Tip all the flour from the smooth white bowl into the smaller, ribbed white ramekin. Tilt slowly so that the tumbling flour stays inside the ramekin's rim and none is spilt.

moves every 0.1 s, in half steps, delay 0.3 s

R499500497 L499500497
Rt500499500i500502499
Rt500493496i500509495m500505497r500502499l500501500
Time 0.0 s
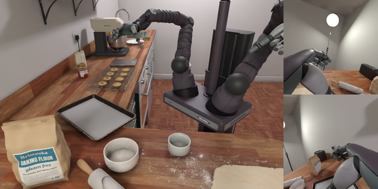C528 R480560517502549413410464477114t515476637i521609641m504609641r487610636l472611618e578556619 L593543403418553482505539592114t515524637i521391641m504391641r487390636l472389618e673555517

Rt500484491i500517489m500514492r500510495l499506497
Rt500482487i500516488m500518488r500518489l498513491
Rt500485488i500514489m500517487r500519486l498516488
Rt500492492m500511491r500511490l498516486
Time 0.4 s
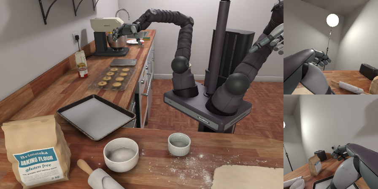C528 R480560518502549413410464477114t515470635i521615637m504613639r487612635l472611618e578556619 L594543403417553482505539592114t515524637i521391641m504391641r487390636l472389618e673555517

Rr500506494l499509492
Rl499505495
Ri500501499
Rl500501499
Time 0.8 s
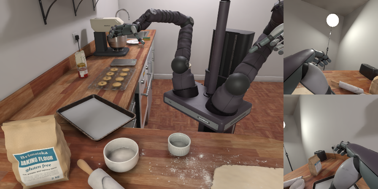C528 R480560518502549413410464477114t515453621i521632624m504633624r487632621l469631603e578556619 L594543403418553482505539592114t515524637i521391641m504391641r487390636l472389618e673555517

R496500494501500498500
R492502488500500496500
R488504482499498493500
R485508474499498491500
R481510468498498488500
R478512460499498487500
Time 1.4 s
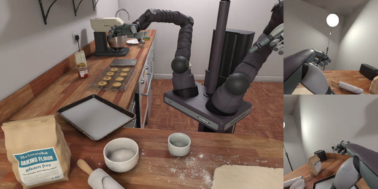C528 R479560517503549413409464477114t515452621i521634623m504634623r487634619l469634600e578555619 L594543403418553482505539592114t515524637i521391641m504391641r487390636l472389618e673555517

R474514452498498484500e450472485
R472518447499498482500
R471522440498498480500
R468526432499498478500
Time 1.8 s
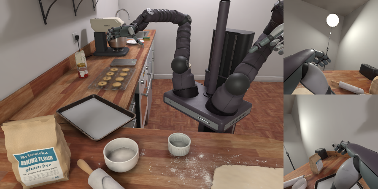C528 R477561512507548413408470476114t515452621i521634623m504634623r487634619l469634600e572551617 L594543403417553482505539592114t515524637i521391641m504391641r487390636l472389618e673555517

R467530423501498477500
R468536417502500475500e427456446
R470540411505500474500e426456439
R470544405504502476500e427458430
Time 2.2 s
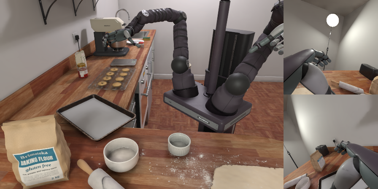C528 R472565503514546412405481475114t515452621i521634623m504634623r487634619l469634600e562545612 L594543403417553482505539592114t515524637i521391641m504391641r487390636l472389618e673555517

R473548400506504476500e430456419
R476554397507504477500e435458408
R479558394509506478500e439458398
R482562393511506479500e445462388
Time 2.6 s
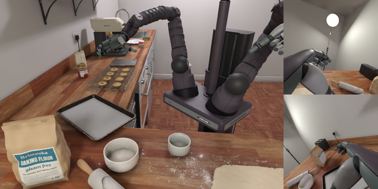C528 R467571488522545413404496474114t515452621i521634623m504634623r487634619l469634600e549537602 L593543403418553482505539592114t515524637i521391641m504391641r487390636l472389618e673555517

R487564391512508481500e454466381
R491566392513508484500
R495566394512510488500
R497566394513510490500e482482367
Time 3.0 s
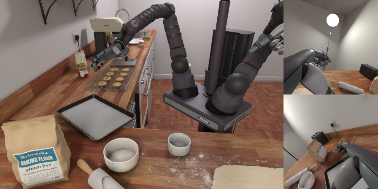C528 R464581471526546415403510476114t515452621i521634623m504634623r487634619l469634600e538530586 L593543403418553482505539592114t515524637i521391641m504391641r487390636l472389618e673555517

R501566399513510495500e492488364
R505564400512510496500e504492361
R507560405513510501500
R512556410512510503500
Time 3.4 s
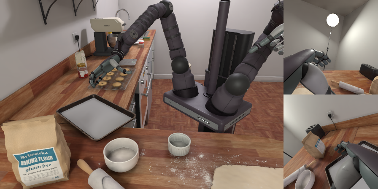C528 R463592452526550417404520482114t515452621i521634623m504634623r487634619l469634600e533526564 L593543403418554482505539592114t515524637i521391641m504391641r487390636l472389618e673555517

R515552413510510506500
R518548416508508508500
R518542421507508509500
R520536426506506511500
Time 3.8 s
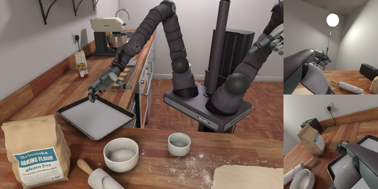C528 R464603436522556420403523489114t515452621i521634623m504634623r487634619l469634600e534525541 L593543403418554482505539592114t515524637i521391641m504391641r487390636l472389618e673555517

R522532431506506511500
R523526434504504512500
R523524440504504512500
R524518443503502514500
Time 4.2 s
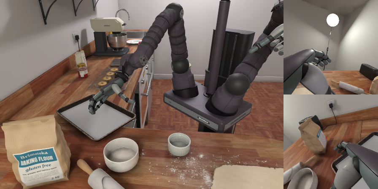C528 R466611422516561422402518494114t515452621i521634623m504634623r487634619l469634600e541529521 L593543402418554482505539592114t515524637i521391641m504391641r487390636l472389618e673555517

R524514449501502513500
R524512454499500513500
R523510462500500511500
R518506467498500510500
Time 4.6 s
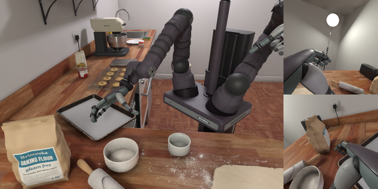C528 R470616411509564424401511497114t515452621i521634623m504634623r487634619l469634600e551534507 L593543402418554482505539592114t515524637i521391641m504391641r487390636l472389618e673555517

R516504472499500508500
R515504476499500508500
R511502483
R509500489
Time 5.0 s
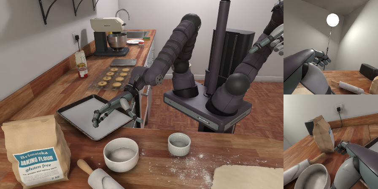C528 R474618403505564424400504497114t515452621i521634623m504634623r487634619l469634600e558539499 L593543402418554482505539592114t515524637i521391641m504391641r487390636l472389618e673555517

R503500497499500502500
hold
hold
hold
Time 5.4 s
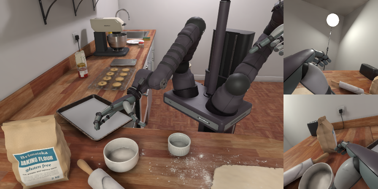C528 R476618399503564423400500497114t515452621i521634623m504634623r487634619l469634600e562542495 L594544402418554482505539592114t515524637i521391641m504391641r487390636l472389618e673555517

hold
hold
hold
R498498504
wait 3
R500504496t500504504i500493506m500492506r500493506l501492507
R502512486t500509508m500494505r500494505l501494506
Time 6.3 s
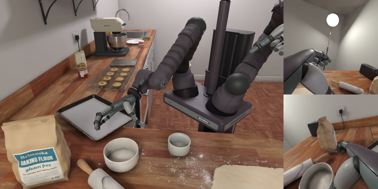C528 R476618399502564423400500497114t515452621i521634623m504634623r487634619l469634600e563542495 L593543402418554482505539592114t515524637i521391641m504391641r487390636l472389618e673555517

R504528469t500507505i500496501m500498500r500495504l501496504
R505540457t500499499i500496503m500496503r500496503l500498502
R505546448t500503503r500496504l501495504
R506548444t500500501r500496503
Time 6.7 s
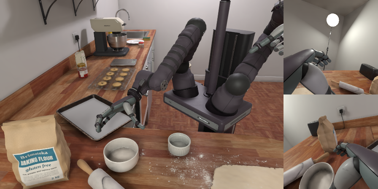C528 R476620398502564423400500497114t515458626i521627628m504628628r487628624l470628606e563543494 L593543402418554482505539592114t515524637i521391641m504391641r487390636l472389618e673555517

R506544450t500502502i500497503m500497503
R504538458t500502501i500499500m501500500
R503526471t500512506i500492503m500495501
R501518481t500502501i500499501m500499501
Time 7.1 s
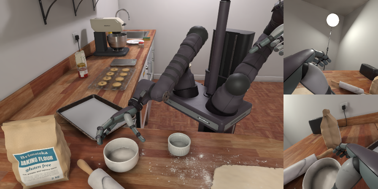C528 R477628389502564423400500497114t515460628i521624631m504624631r487623628l470623609e563551486 L593544402418554482505539592114t515524637i521391641m504391641r487390636l472389618e673555517

Rt500504502i500497502m500498501r500497502l500496503
Rt499500500i499500500r500495504l501495504
Rt500498499i500502499m500501500r500501500l500501499
Rt500496498r500503498
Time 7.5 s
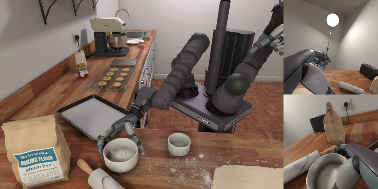C528 R478632384503564423400500497114t516465631i521620633m504621633r487622628l471623610e564558481 L594543402418554482505539592114t515524637i521391641m504391641r487390636l472389618e673555517

hold
Rt500499500
hold
Rt500503502i500496503m500495503r500495503l500497503
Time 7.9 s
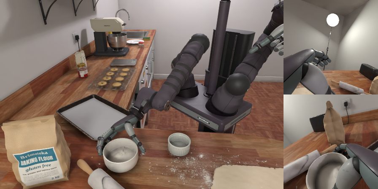C528 R478633383502564423400500497114t515463630i521622633m504622633r487622629l471623610e564559480 L593544402418554482505539592114t515524637i521391641m504391641r487390636l472389618e673555517

Rt500505503
Rt500505503i500495503m500495503r500495503l501496503
Rt500501500i500495503m500495503r500496503l501495504
Rt500498498i500495503m500496503r500496503l501495503
Ri500496503m500498501r500495503l501493505
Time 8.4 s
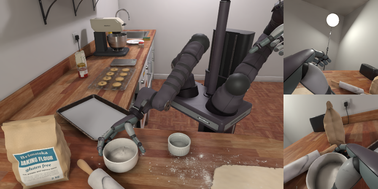C528 R478633383502564423400500497114t515465631i521619635m504618635r488619631l471621612e564559480 L593543402418554482505539592114t515524637i521391641m504391641r487390636l472389618e673555517

Rt500504503i500497501m500498500r500495502
Rt500520509i500488502m500493500
Rt501535512i499479503m500489501r500494501
Rt501538510i499476503m500487501r500492501
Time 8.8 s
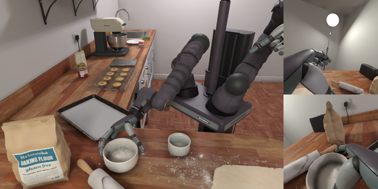C528 R477633383502564423400500497114t515464630i521614638m504615638r488614634l472612617e564559480 L593543402418554482505539592114t515524637i521391641m504391641r487390636l472389618e673555517

Ri499472503m500483502l500499501
Rt500536508i499471504l500497502
Rt498535507m500482502
R499500502i499470504
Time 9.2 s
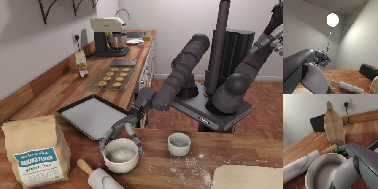C528 R478633383502564423400500497114t516474636i521612639m504613638r487611635l472611618e565559480 L594544402417553482505539592114t515524637i521391641m504391641r487390636l472389618e673555517

hold
hold
R497490501t495531505i499466504r501491502
R497480503501498498500
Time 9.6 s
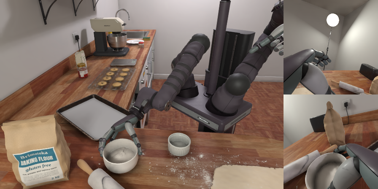C528 R478632383502564423400499497114t517477638i521615638m504614639r487612635l472608620e565559480 L594543402418554482505539592114t515524637i521391641m504391641r487390636l472389618e673555517

R497456503501492498500
R497436503501486498500t494529505m501478502r502490502
R497426503503476499500 L500498504
R498428506503466499500
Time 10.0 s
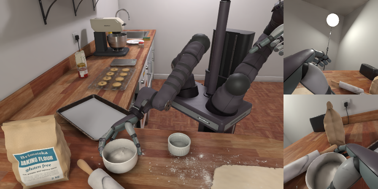C528 R478632383502564424400500497114t517478638i520617638m504616639r487614635l472608620e565558480 L593544402418554482505539592114t515524637i521391641m504391641r487390636l472389618e673555517

R502436510504458500500t494528505i500464505r502489502
R508444512508456501500
R515454515511456500500
R520462515513456501500
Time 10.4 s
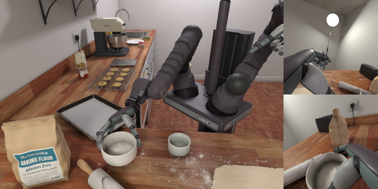C528 R478622383512566426401501485114t516478638i521617638m504616639r487614635l472608620e554548489 L593543402417553482505539592114t515524637i521391641m504391641r487390636l472389618e673555517

R523468516514456502500t497527505i499463504r502488502
R525472517516456503500
R528478516518458503500
R528482516517458505500t498527505
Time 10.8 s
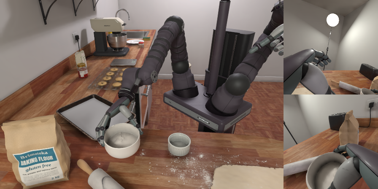C528 R481615386530570435408503460114t514478638i521616638m504616639r487614635l472608620e536541502 L593544402417553482505539592114t515524637i521391641m504391641r487390636l472389618e673555517

R530488517517460505500
R532488518518460508500
R533490518518460510500
R534490517520460510500t499527505i499462504
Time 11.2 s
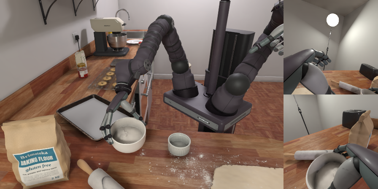C528 R486612389543577452421506439114t514478638i521616638m505616639r488614635l472608620e526540508 L593543402418554482505539592114t515524637i521391641m504391641r487390636l472389618e673555517

R534492517519460512500
R535494515519460512500
R537494515518462514500
R537494515517462516500
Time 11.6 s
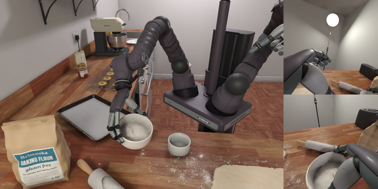C528 R492611393548583472437510423114t515478638i521616638m505616639r488614635l472608620e522542508 L593544402418554482505539592114t515524637i521391641m504391641r487390636l472389618e673555517

R539492516516462518500
R540492514516462520500
R540494514517462522500
R540496514517464522500
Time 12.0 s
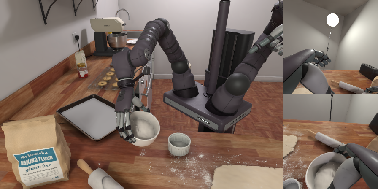C528 R498611396545589492455515412114t516478638i521616638m505616639r488613635l472608620e522544506 L593544402418554482505539592114t515524637i521391641m504391641r487390636l472389618e673555517

R540494514514464523500
R542494513513466525500
R541494515513466527500
R541496515513466527500
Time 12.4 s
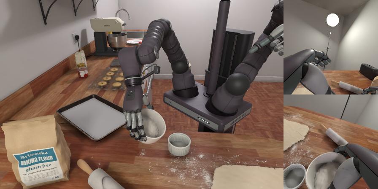C528 R504611399533594510474520406114t516478638i521616638m505616639r488613635l472608620e524544503 L593544402418554482505539592114t515524637i521391641m504391641r487390636l472389618e673555517

R540496514512468529500
R538496514511470531500
R538498512509472534500
R534498512509474536500
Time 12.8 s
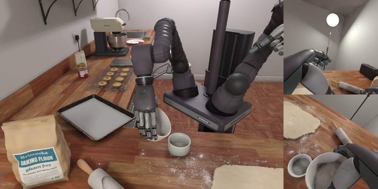C528 R510610402516596523490525404114t517478638i521616638m505616639r488613635l472608620e529543502 L593544402418554482505539592114t515524637i521391641m504391641r487390636l472389618e673555517

R528500510508480534500
R520500509505486528500
R511500505504492521500t496528505i499461504r502488503
R505498504503496514500
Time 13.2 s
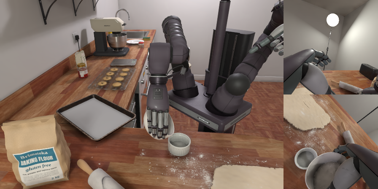C528 R515611404493595530501530405114t517478638i521616638m505616639r488613635l472608620e536540502 L593544402418554482505539592114t515524637i521391641m504391641r487390636l472389618e673555517

R501498503501500509500
Rr501487503
R501496503499500502500
hold
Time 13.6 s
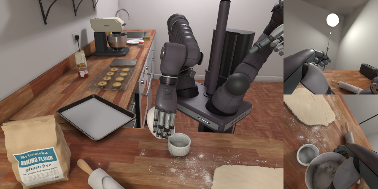C528 R517611405477592531503533406114t517478638i522616638m505616639r488613636l472608620e542539502 L593544402418554482505539592114t515524637i521391641m504391641r487390636l472389618e673555517

hold
hold
hold
hold
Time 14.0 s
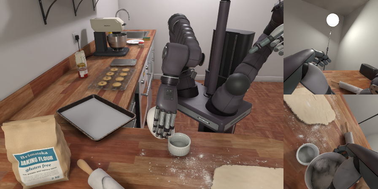C528 R517611405476592532502533406114t517478638i522616638m505616639r488612636l472608620e542539502 L593544402418554482505539592114t515524637i521391641m504391641r487390636l472389618e673555517

hold
hold
hold
hold
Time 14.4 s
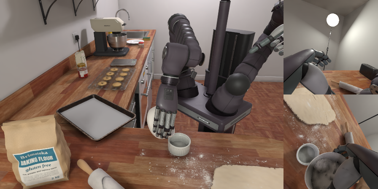C528 R517611405476592532502533406114t517478638i522616638m505616639r488612636l472608620e542539502 L593544402418554482505539592114t515524637i521391641m504391641r487390636l472389618e673555517

hold
hold
Rt495529505i499462504r502487502
hold
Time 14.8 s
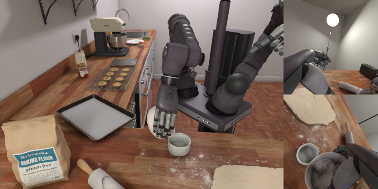C528 R517611405476592532502533406114t517478638i522616638m505616639r488612636l472608620e542539502 L593544402418554482505539592114t515524637i521391641m504391641r487390636l472389618e673555517

hold
hold
hold
hold
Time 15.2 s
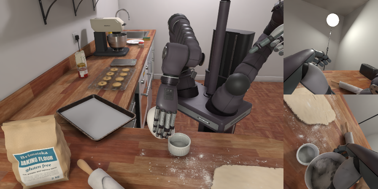C528 R517611405476592532502533406114t517478638i522616638m505616639r488612636l472608620e542539502 L593544402418554482505539592114t515524637i521391641m504391641r487390636l472389618e673555517

hold
hold
hold
hold
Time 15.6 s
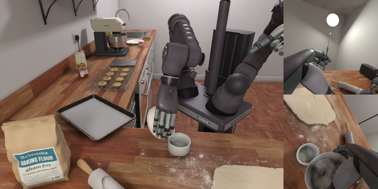C528 R517611405476592532502533406114t517478638i522616638m505616639r488613636l472608620e542539502 L593544402418554482505539592114t515524637i521391641m504391641r487390636l472389618e673555517

hold
R502498501500500504500
R504502500501500509500
R507510499502498516500
R510514496501496522500
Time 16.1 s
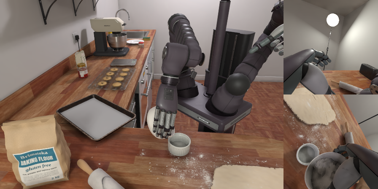C528 R517611405476592532502533406114t517478638i522616638m505616639r488613636l472608620e542539502 L593544402418554482505539592114t515524637i521391641m504391641r487390636l472389618e673555517

R515514495504496528500
R517510496503496529500
R520506498505498530500
R520502498505500530500
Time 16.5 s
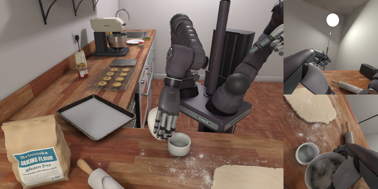C528 R517613404469589532500534406114t517478638i522616638m505616639r488612636l472608620e546539501 L593544402418554482505539592114t515524637i521391641m504391641r487390636l472389618e673555517

R520500498505500528500t494529505i499463504m499477502
R520498500504500528500
R518500499505498524500
R517498496506498522500
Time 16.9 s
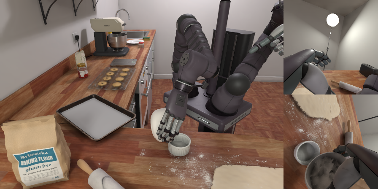C528 R520614403454582534496536407114t517478638i522616638m505616639r488612636l472608620e554539499 L593544402418554482505539592114t515524637i521391641m504391641r487390636l472389618e673555517

R514500497505498519500
R513498501500500520500
R513498505493500517500
R511500511489500515500
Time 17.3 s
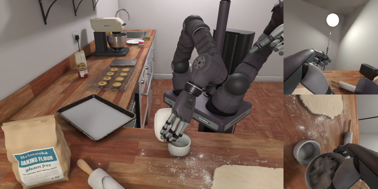C528 R522614403442573536491538408114t517478638i522616638m505616640r488612636l472608620e561541497 L593543402418554482505539592114t515524637i521391641m504391641r487390636l472389618e673555517

R511500511486500512500
R509498510489500511500
R504498506494500508500
R502498501502500505500
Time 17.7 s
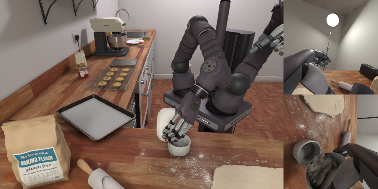C528 R524614403435568535487535407114t517478638i522616638m505616640r488612636l472608620e566541497 L593544402418554482505539592114t515524637i521391641m504391641r487390636l472389618e673555517

R502498494512500503500
R502498490519500501500
R502498486523500501500
R500500485523502501500
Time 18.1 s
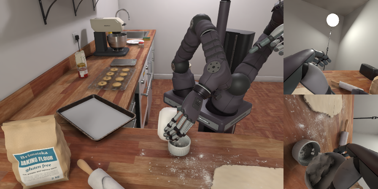C528 R525614404432566532485530406114t517478638i522616638m505616640r488612636l472608620e570540499 L594543402417553482505539592114t515524637i521391641m504391641r487390636l472389618e673555517

R499500487521502502500
R499498491516502503500
R503496497507500503500
R503496503498500506500
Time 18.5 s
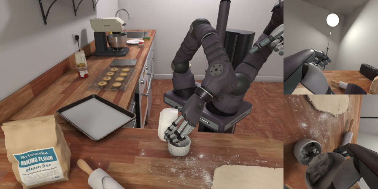C528 R526614402431561540485541410114t517478638i522616638m505616640r488612636l472608620e568545493 L594544402418554482505539592114t515524637i521391641m504391641r487390636l472389618e673555517

R504496510486498507500
R506496516478498510500
R509496521474496511500
R509498521472496510500
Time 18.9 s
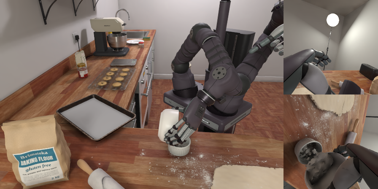C528 R526614401431557544484547413114t517478638i522616638m505616640r488612636l472608620e568548489 L593544402418554482505539592114t515524637i521391641m504391641r487390636l472389618e673555517

R505498519476496510500
R505498515482498507500
R503498508495500507500
R503498499505500504500
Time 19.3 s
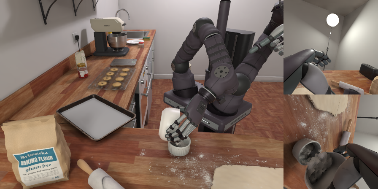C528 R527614403427558535483533407114t517478638i522616638m505616640r488612636l472608620e573543496 L594544402417554482505539592114t515524637i521391641m504391641r487390636l472389618e673555517

R500498489516502503500
R499498482525504502500
R498498480532506501500
R499498478535506499500
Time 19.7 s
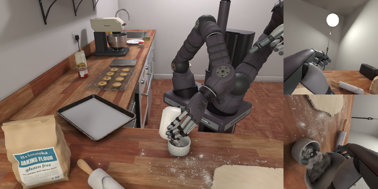C528 R527614404424558531482527405114t517478638i522616638m505616640r488612636l472608620e576541499 L594543403417553482505539592114t515524637i521391641m504391641r487390636l472389618e673555517

R499500482529504499500
R499500487522504500500
R500498496513502501500
hold
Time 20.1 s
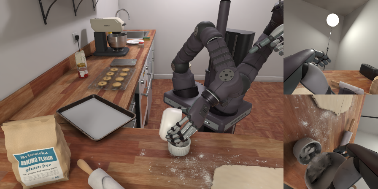C528 R527613401425551542480542412114t517478638i522616638m505616640r488612636l472608620e573548490 L594544402418554482505539592114t515524637i521391641m504391641r487390636l472389618e673555517

hold
hold
hold
hold
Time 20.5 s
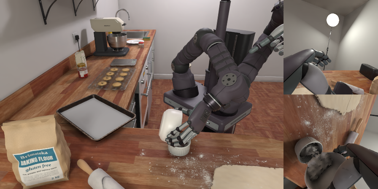C528 R527614400426547548478551417114t517478638i522616638m505616640r488612636l472608620e572554485 L593544402418554482505539592114t515524637i521391641m504391641r487390636l472389618e673555517

hold
hold
hold
hold
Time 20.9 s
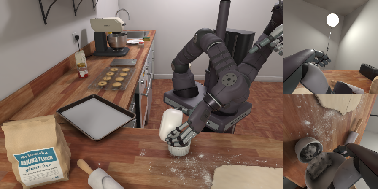C528 R527613400426547548478551417114t517478638i522616638m505616640r488612636l472608620e572554485 L593544402418554482505539592114t515524637i521391641m504391641r487390636l472389618e673555517

R501498503496498505500
R501498507491498507500
R505498515481496509500
R506496522472494510500
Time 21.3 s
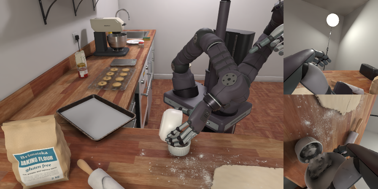C528 R527613400426547548478551417114t517478638i522616638m505616640r488612636l472608620e572554485 L593544402418554482505539592114t515524637i521391641m504391641r487390636l472389618e673555517

R509496525465492511500
R508496527463492511500
R505498524469492511500
R503500519476494510500
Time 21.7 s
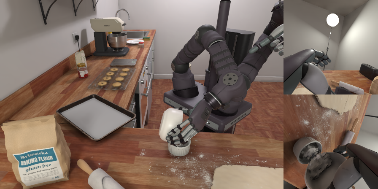C528 R528614401423547542478542412114t517478638i522616638m505616640r488612636l472608620e575549490 L593544402418554482505539592114t515524637i521391641m504391641r487390636l472389618e673555517

R503500508492498508500
R501498498507502505500
R499498487522506500500
R496498479533508499500
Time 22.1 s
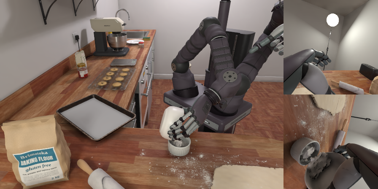C528 R529614404418549529480524405114t517478638i522616638m505616640r488612636l472608620e581543499 L594543403417553482505539592114t515524637i521391641m504391641r487390636l472389618e673555517

R498500473538510497500
R498500473540512497500
R499500478535510499500
R497500486525506502500
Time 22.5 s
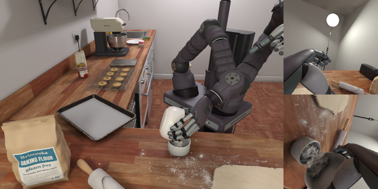C528 R529613403418545535478531408114t517478638i522616638m505616640r488612636l472608620e580546495 L594543402418553482505539592114t515524637i521391641m504391641r487390636l472389618e673555517

R501500498509502504500
R503498508493498506500
R506496518479494509500
R507496525468488510500
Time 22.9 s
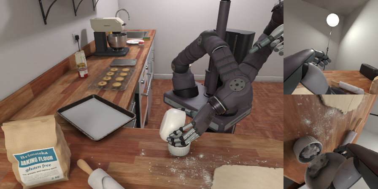C528 R529613399421537549473550418114t517478638i522616638m505616640r488612636l472608620e576557484 L594544402418554482505539592114t515524637i521391641m504391641r487390636l472389618e673555517

R507498529462486512500
R507498529462486512500
R507498525468488510500
R506500518477492508500
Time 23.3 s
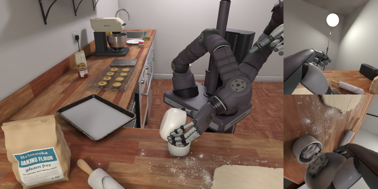C528 R529613401418537543473542413114t517478638i522616638m505616640r488612636l472608620e579553488 L593544402418554482505539592114t515524637i521391641m504391641r487390636l472389618e673555517

R503498508493498506500
R499500497507502503500
R497498486521508502500
R497500477532512501500
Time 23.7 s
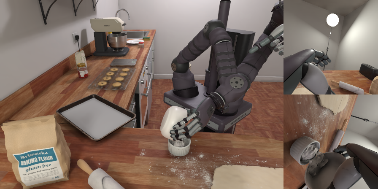C528 R530613404413539529478522405114t517478638i522616638m505615640r488612636l472608620e587546498 L594543403417553482505539592114t515524637i521391641m504391641r487390636l472389618e673555517

R496500472538516498500
R496500474540516497500
R498500480533514499500
R499500487525510502500
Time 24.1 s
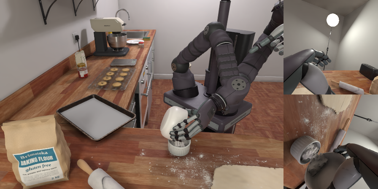C528 R530613402413535535475530408114t517478638i522616638m505615640r488612636l472608620e585549493 L594543403418553482505539592114t515524637i521391641m504391641r487390636l472389618e673555517

R502500496508504506500
R504500506494496508500
R506498518479490513500
R509496525470484514500
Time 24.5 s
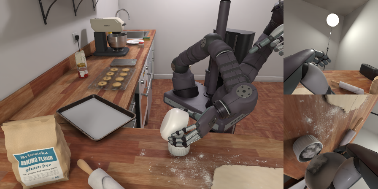C528 R530613399417527549467548419114t517478638i522616638m505616640r488612636l472608620e581560482 L593544402418554482505539592114t515524637i521391641m504391641r487390636l472389618e673555517

R509498530465482516500
R509498530466480514500
R507500525470484514500
R506500518480488511500
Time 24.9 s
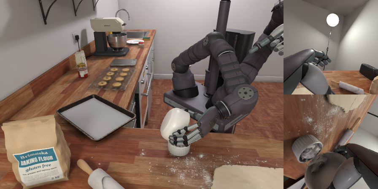C528 R531613400414525544468540414114t517478638i522616638m505615640r488612636l472608620e585557486 L593544402418554482505539592114t515524637i521391641m504391641r487390636l472389618e673555517

R501502507494496510500
R502500496508504508500
R499500487521512507500
R499502478529518503500
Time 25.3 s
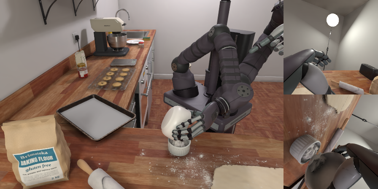C528 R532614404408525530475521406114t517478638i522616638m505615640r488612636l472608620e593551495 L594543403417553482505539592114t515524637i521391641m504391641r487390636l472389618e673555517

R497502475533520503500
R497502477534520501500
R499502482527516503500
R500502489517512505500
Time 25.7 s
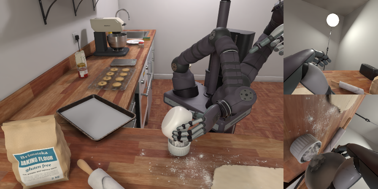C528 R533613402409518536469528409114t517478638i522616638m505615640r488612636l472608620e592556491 L594543402418553482505539592114t515524637i521391641m504391641r487390636l472389618e673555517

R503500499505502509500
R504500506494496510500
R507498514486488512500
R507500518481484514500
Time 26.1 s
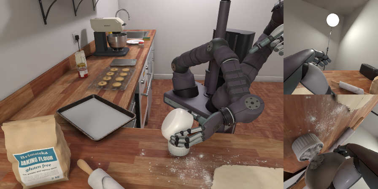C528 R533614399413510548460542419114t517478638i522616638m505615640r488612636l472608620e588566481 L594544402418554482505539592114t515524637i521391641m504391641r487390636l472389618e673555517

R507500518481484514500
R506500518485486511500
R504500510492492510500
R503500503496496509500
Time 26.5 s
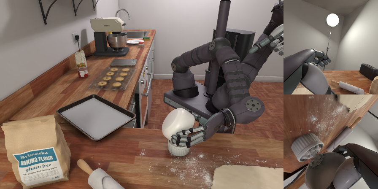C528 R534614400410507544461535415114t517478638i522616638m505615640r488612636l472608620e592564484 L594544402418554482505539592114t515524637i521391641m504391641r487390636l472389618e673555517

R503502497502502510500
R504502495509506510500
R504502495511506511500
R506502496509506515500
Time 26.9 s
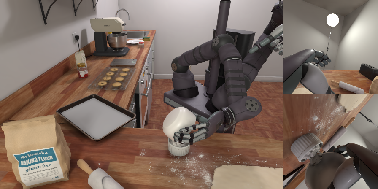C528 R535614402407504537465527410114t517478638i522616638m505615640r488612636l472608620e596562488 L594543403417553482505539592114t515524637i521391641m504391641r487390636l472389618e673555517

R507502499506502518500
R509500499503500519500
R511502500502500520500
R509502499502500520500
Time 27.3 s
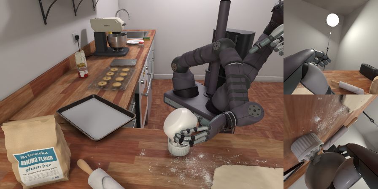C528 R535614401409496540460529413114t517478638i522616638m505615640r488612636l472608620e597567485 L594543402418554482505539592114t515524637i521391641m504391641r487390636l472389618e673555517

R506504500503500519500
R504500502503500514500
hold
hold
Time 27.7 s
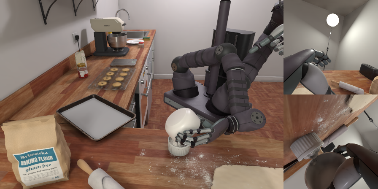C528 R537614400410485541457525413114t517478638i522616638m505615640r488612636l472608620e600572483 L594543403418554482505539592114t515524637i521391641m504391641r487390636l472389618e673555517

hold
R499498502
hold
hold
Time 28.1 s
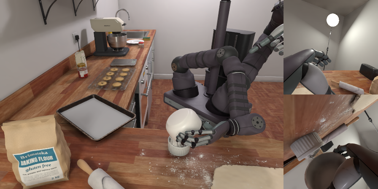C528 R538614400411479540455524414114t517478638i522616638m505615640r488612636l472608620e601575483 L594543402418553482505539592114t515524637i521391641m504391641r487390636l472389618e673555517

hold
R490500504500500496500
R480502507499500491500
R470506509499500487500
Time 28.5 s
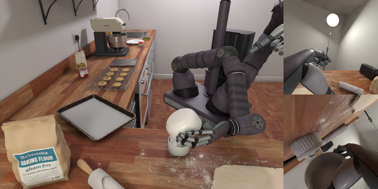C528 R538614400411479540455524414114t517478638i522616638m505615640r488612636l472608620e601575483 L594543402417553482505539592114t515524637i521391641m504391641r487390636l472389618e673555517

R468510508497500486500
R476514505498500488500
R488512502498500490500
R504508500
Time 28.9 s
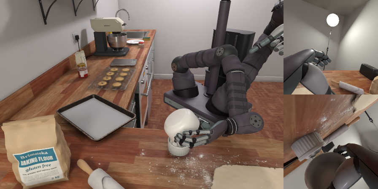C528 R536615401410482540456525414114t517478638i522616638m505615640r488612636l472608620e600573483 L594543402417553482505539592114t515524637i521391641m504391641r487390636l472389618e673555517

R515504500
R520504498
R523504497
R525504497
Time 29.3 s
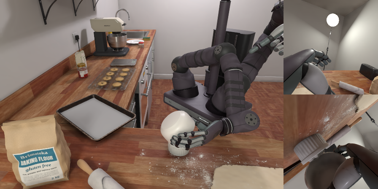C528 R533618401409489540458527413114t517478638i522616638m505615640r488612636l472608620e598571483 L594543402417553482505539592114t515524637i521391641m504391641r487390636l472389618e673555517

R527502498
R528500496
R528498496
R528498496
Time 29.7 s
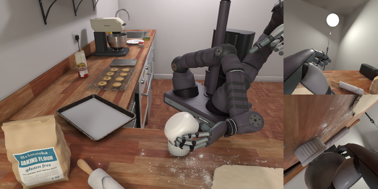C528 R537619400409489540458527413114t517478638i522616638m505615640r488612636l472608620e599573483 L594543402418553482505539592114t515524637i521391641m504391641r487390636l472389618e673555517

R525498497
R522494499
R518490499
R512482498
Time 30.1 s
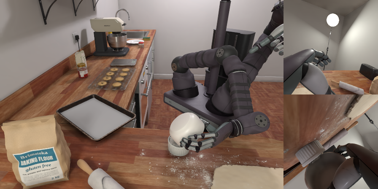C528 R542619400409489540458527413114t517478638i522616638m505615640r488612636l472608620e600574483 L594543402418553482505539592114t515524637i521391641m504391641r487390636l472389618e673555517

R504476500501500503500
R495470502
R490468504
R490476504
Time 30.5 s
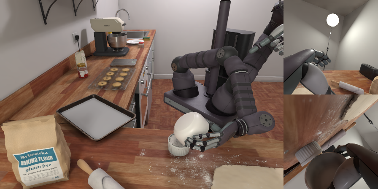C528 R546618399409489540458527413114t517478638i522616638m505615640r488612636l472608620e601575483 L594543402417553482505539592114t515524637i521391641m504391641r487390636l472389618e673555517

hold
hold
hold
hold
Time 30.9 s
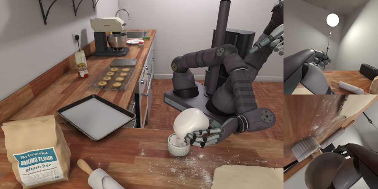C528 R545613399409488540458527414114t517478638i522616638m505615640r488612636l472608620e601573484 L594543403417553482505539592114t515524637i521391641m504391641r487390636l472389618e673555517

hold
R497494503499500497500
R493490501499500493500
R488484504497502481500
R481478503495504472500
R476474505491506464500
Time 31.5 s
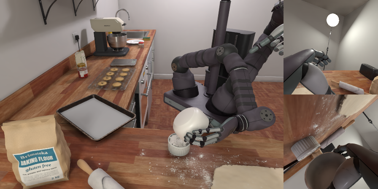C528 R544613399409488540458527414114t517478638i522616638m505615640r488612636l472608620e601572484 L594543402417553482505539592114t515524637i521391641m504391641r487390636l472389618e673555517

R472470505491510459500
R470472505489514459500
R468474504489518459500
R465478501487520460500
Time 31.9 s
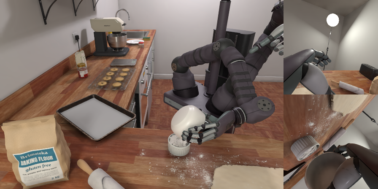C528 R542610400410505543461531414114t517478638i522616638m505615640r488612636l472608620e596566485 L594543402417553482505539592114t515524637i521391641m504391641r487390636l472389618e673555517

R461482499487522460500
R455484499486524462500
R453486498485524463500
R450488496484526465500
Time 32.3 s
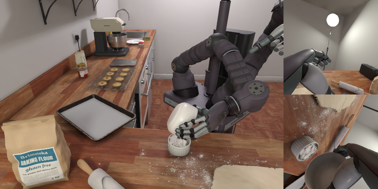C528 R537608400419529550460536415114t517478638i522616638m505615640r488612636l472608620e587560485 L594543402417553482505539592114t515524637i521391641m504391641r487390636l472389618e673555517

R450490496482528466500
R448494495482528466500
R448494495481530468500
R448496495480530470500
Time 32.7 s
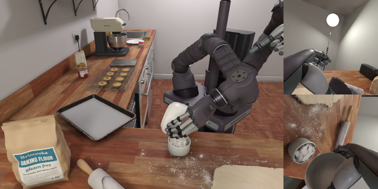C528 R530607400436550558456538418114t517478638i522616638m505615640r488612636l472608620e577559482 L594543402417553482505539592114t515524637i521391641m504391641r487390636l472389618e673555517

R448498495479530472500
R448498495477530473500
R448496494476532475500
R448496494474532474500
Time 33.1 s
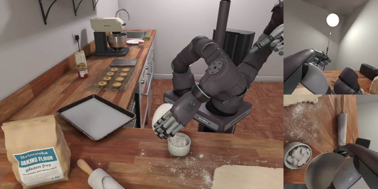C528 R522608399457567561449538423114t517478638i522616638m505615640r488612636l472608620e566561479 L593544402418554482505539592114t515524637i521391641m504391641r487390636l472389618e673555517

R450498494473532476500
R450498494473532478500
R453498493472532479500
R454498491471532481500
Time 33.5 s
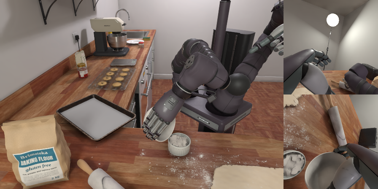C528 R514608397480580556441536428114t517478638i522616638m505615640r488612636l472608620e557563477 L593544402418554482505539592114t515524637i521391641m504391641r487390636l472389618e673555517

R455498494471532481500
R457500495470530483500
R457498495468530484500
R459500494467530486500
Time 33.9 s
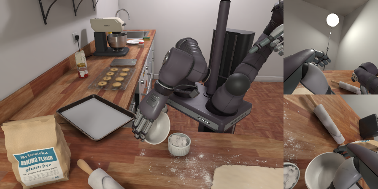C528 R508609395501590544432532434114t517478638i522616638m505615640r488612636l472608620e549563478 L593544402418554482505539592114t515524637i521391641m504391641r487390636l472389618e673555517

R459498494466532488500
R457500493465530490500
R452502495465530490500
R450506496464530492500
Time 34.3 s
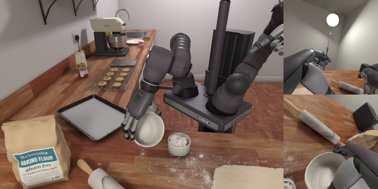C528 R501610392516596525424528442114t517478638i522616638m505615640r488612636l472608620e543558482 L593544402418554482505539592114t515524637i521391641m504391641r487390636l472389618e673555517

R449510498462530493500
R451516497461528495500
R453520498460526496500
R456524497460524498500
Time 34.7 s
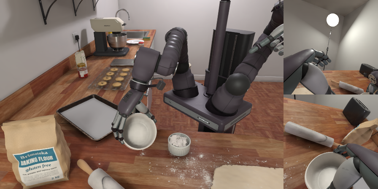C528 R493611390524597501415521451114t516478638i522616638m505616640r488612636l472608620e540552487 L593544402418554482505539592114t515524637i521391641m504391641r487390636l472389618e673555517

R458528497460524498500
R462534497457522499500
R464536498456520501500
R470540498455516503500
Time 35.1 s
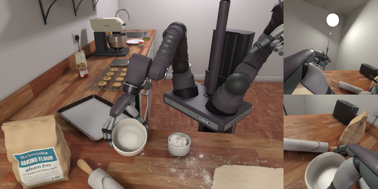C528 R485615387525594475409513460114t516478638i522616638m505616640r488612636l472608620e540547493 L593544402418554482505539592114t515524637i521391641m504391641r487390636l472389618e673555517

R477540499455512503500
R483538499459508505500
R488534502464506504500
R495536502475504503500
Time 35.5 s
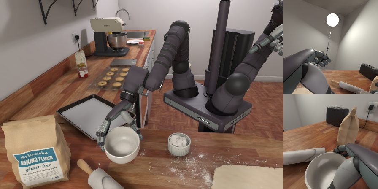C528 R479622385520584450405504469114t516478638i522616638m505616640r488613636l472608620e544545493 L593544402418554482505539592114t515524637i521391641m504391641r487390636l472389618e673555517

R497536503484502502500
R499534502
R498524504
R500514504
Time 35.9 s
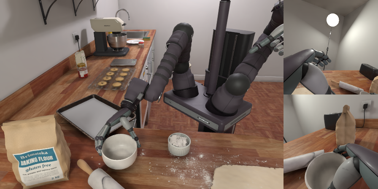C528 R477628384517573434404497472114t516478638i522616638m505616640r488613636l472608620e547548490 L593544402418554482505539592114t515524637i521391641m504391641r487390636l472389618e673555517

Rt497529505i498463504
hold
hold
Rt497521505i499472505m500483502r502491502
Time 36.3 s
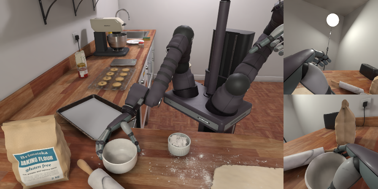C528 R477632384517571432404496472114t516478638i522616638m505616640r488613636l472608620e547550488 L593544402418554482505539592114t515524637i521391641m504391641r487390636l472389618e673555517

R498496504t499507502i500491503m500494501r501497501
R500494506t500499500i500501499m500501499r500501499l500501500
R499490508t500498499i500502498m500503498r500503498l500503499
R497486512t500497499i500503497m500504497r500504497l499505497
R495480517t500487493i500512489m500510490r500514490l499511493
R493468532t498479485i500516485m500511487r500515488l497522483
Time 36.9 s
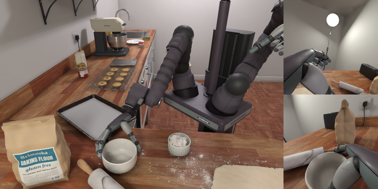C528 R477632384517572432404496472114t516473637i521619637m505618639r487615635l472608620e547550488 L593544402418554482505539592114t515524637i521391641m504391641r487390636l472389618e673555517

R490452544t499482485i500511490m499510490r500509491
R486430559i500504497m499507495r500507493l499512489
R483416567m500503498
R483412567i500499501
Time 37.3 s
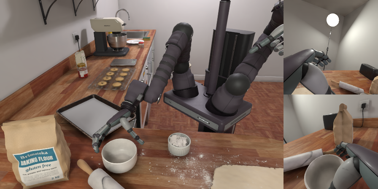C528 R476628387517571432404495472114t515456626i521633624m505629627r488629624l470627607e547547490 L593544402418554482505539592114t515524637i521391641m504391641r487390636l472389618e673555517

R485416561t499500500
R491434548
R492452534t500501500
R496474520t501500500
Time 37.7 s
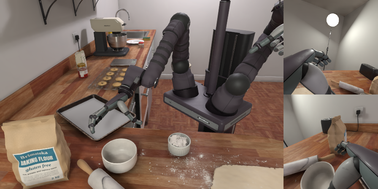C528 R474615398516571432404495472114t515452620i521634623m504633624r487634619l469634600e545538502 L593544402417554482505539592114t515524637i521391641m504391641r487390636l472389618e673555517

hold
hold
hold
hold
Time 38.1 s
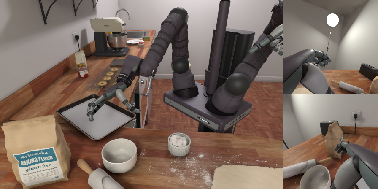C528 R473607403517572432404495472114t515452620i521634624m504633624r487634619l469634600e544533511 L593543402417554482505539592114t515524637i521391641m504391641r487390636l472389618e673555517

hold
R500498500
hold
R500498500
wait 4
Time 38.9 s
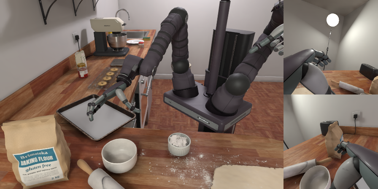C528 R473607403517572432404496472114t515452620i521634624m504633624r487634619l469634600e544533511 L593544402418554482505539592114t515524637i521391641m504391641r487390636l472389618e673555517

hold
hold
hold
hold
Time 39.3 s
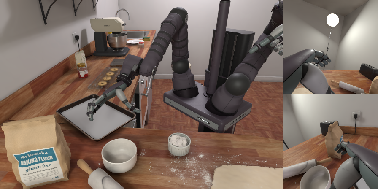C528 R473607403517572432404496472114t515452620i521634624m504633624r487634619l469634600e544533511 L593543402418554482505539592114t515524637i521391641m504391641r487390636l472389618e673555517

hold
hold
hold
hold
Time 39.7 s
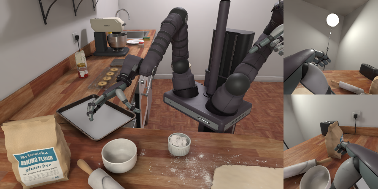C528 R473607403517572432404496472114t515452620i521634624m504633624r487634619l469634600e544533511 L593543402418554482505539592114t515524637i521391641m504391641r487390636l472389618e673555517

done
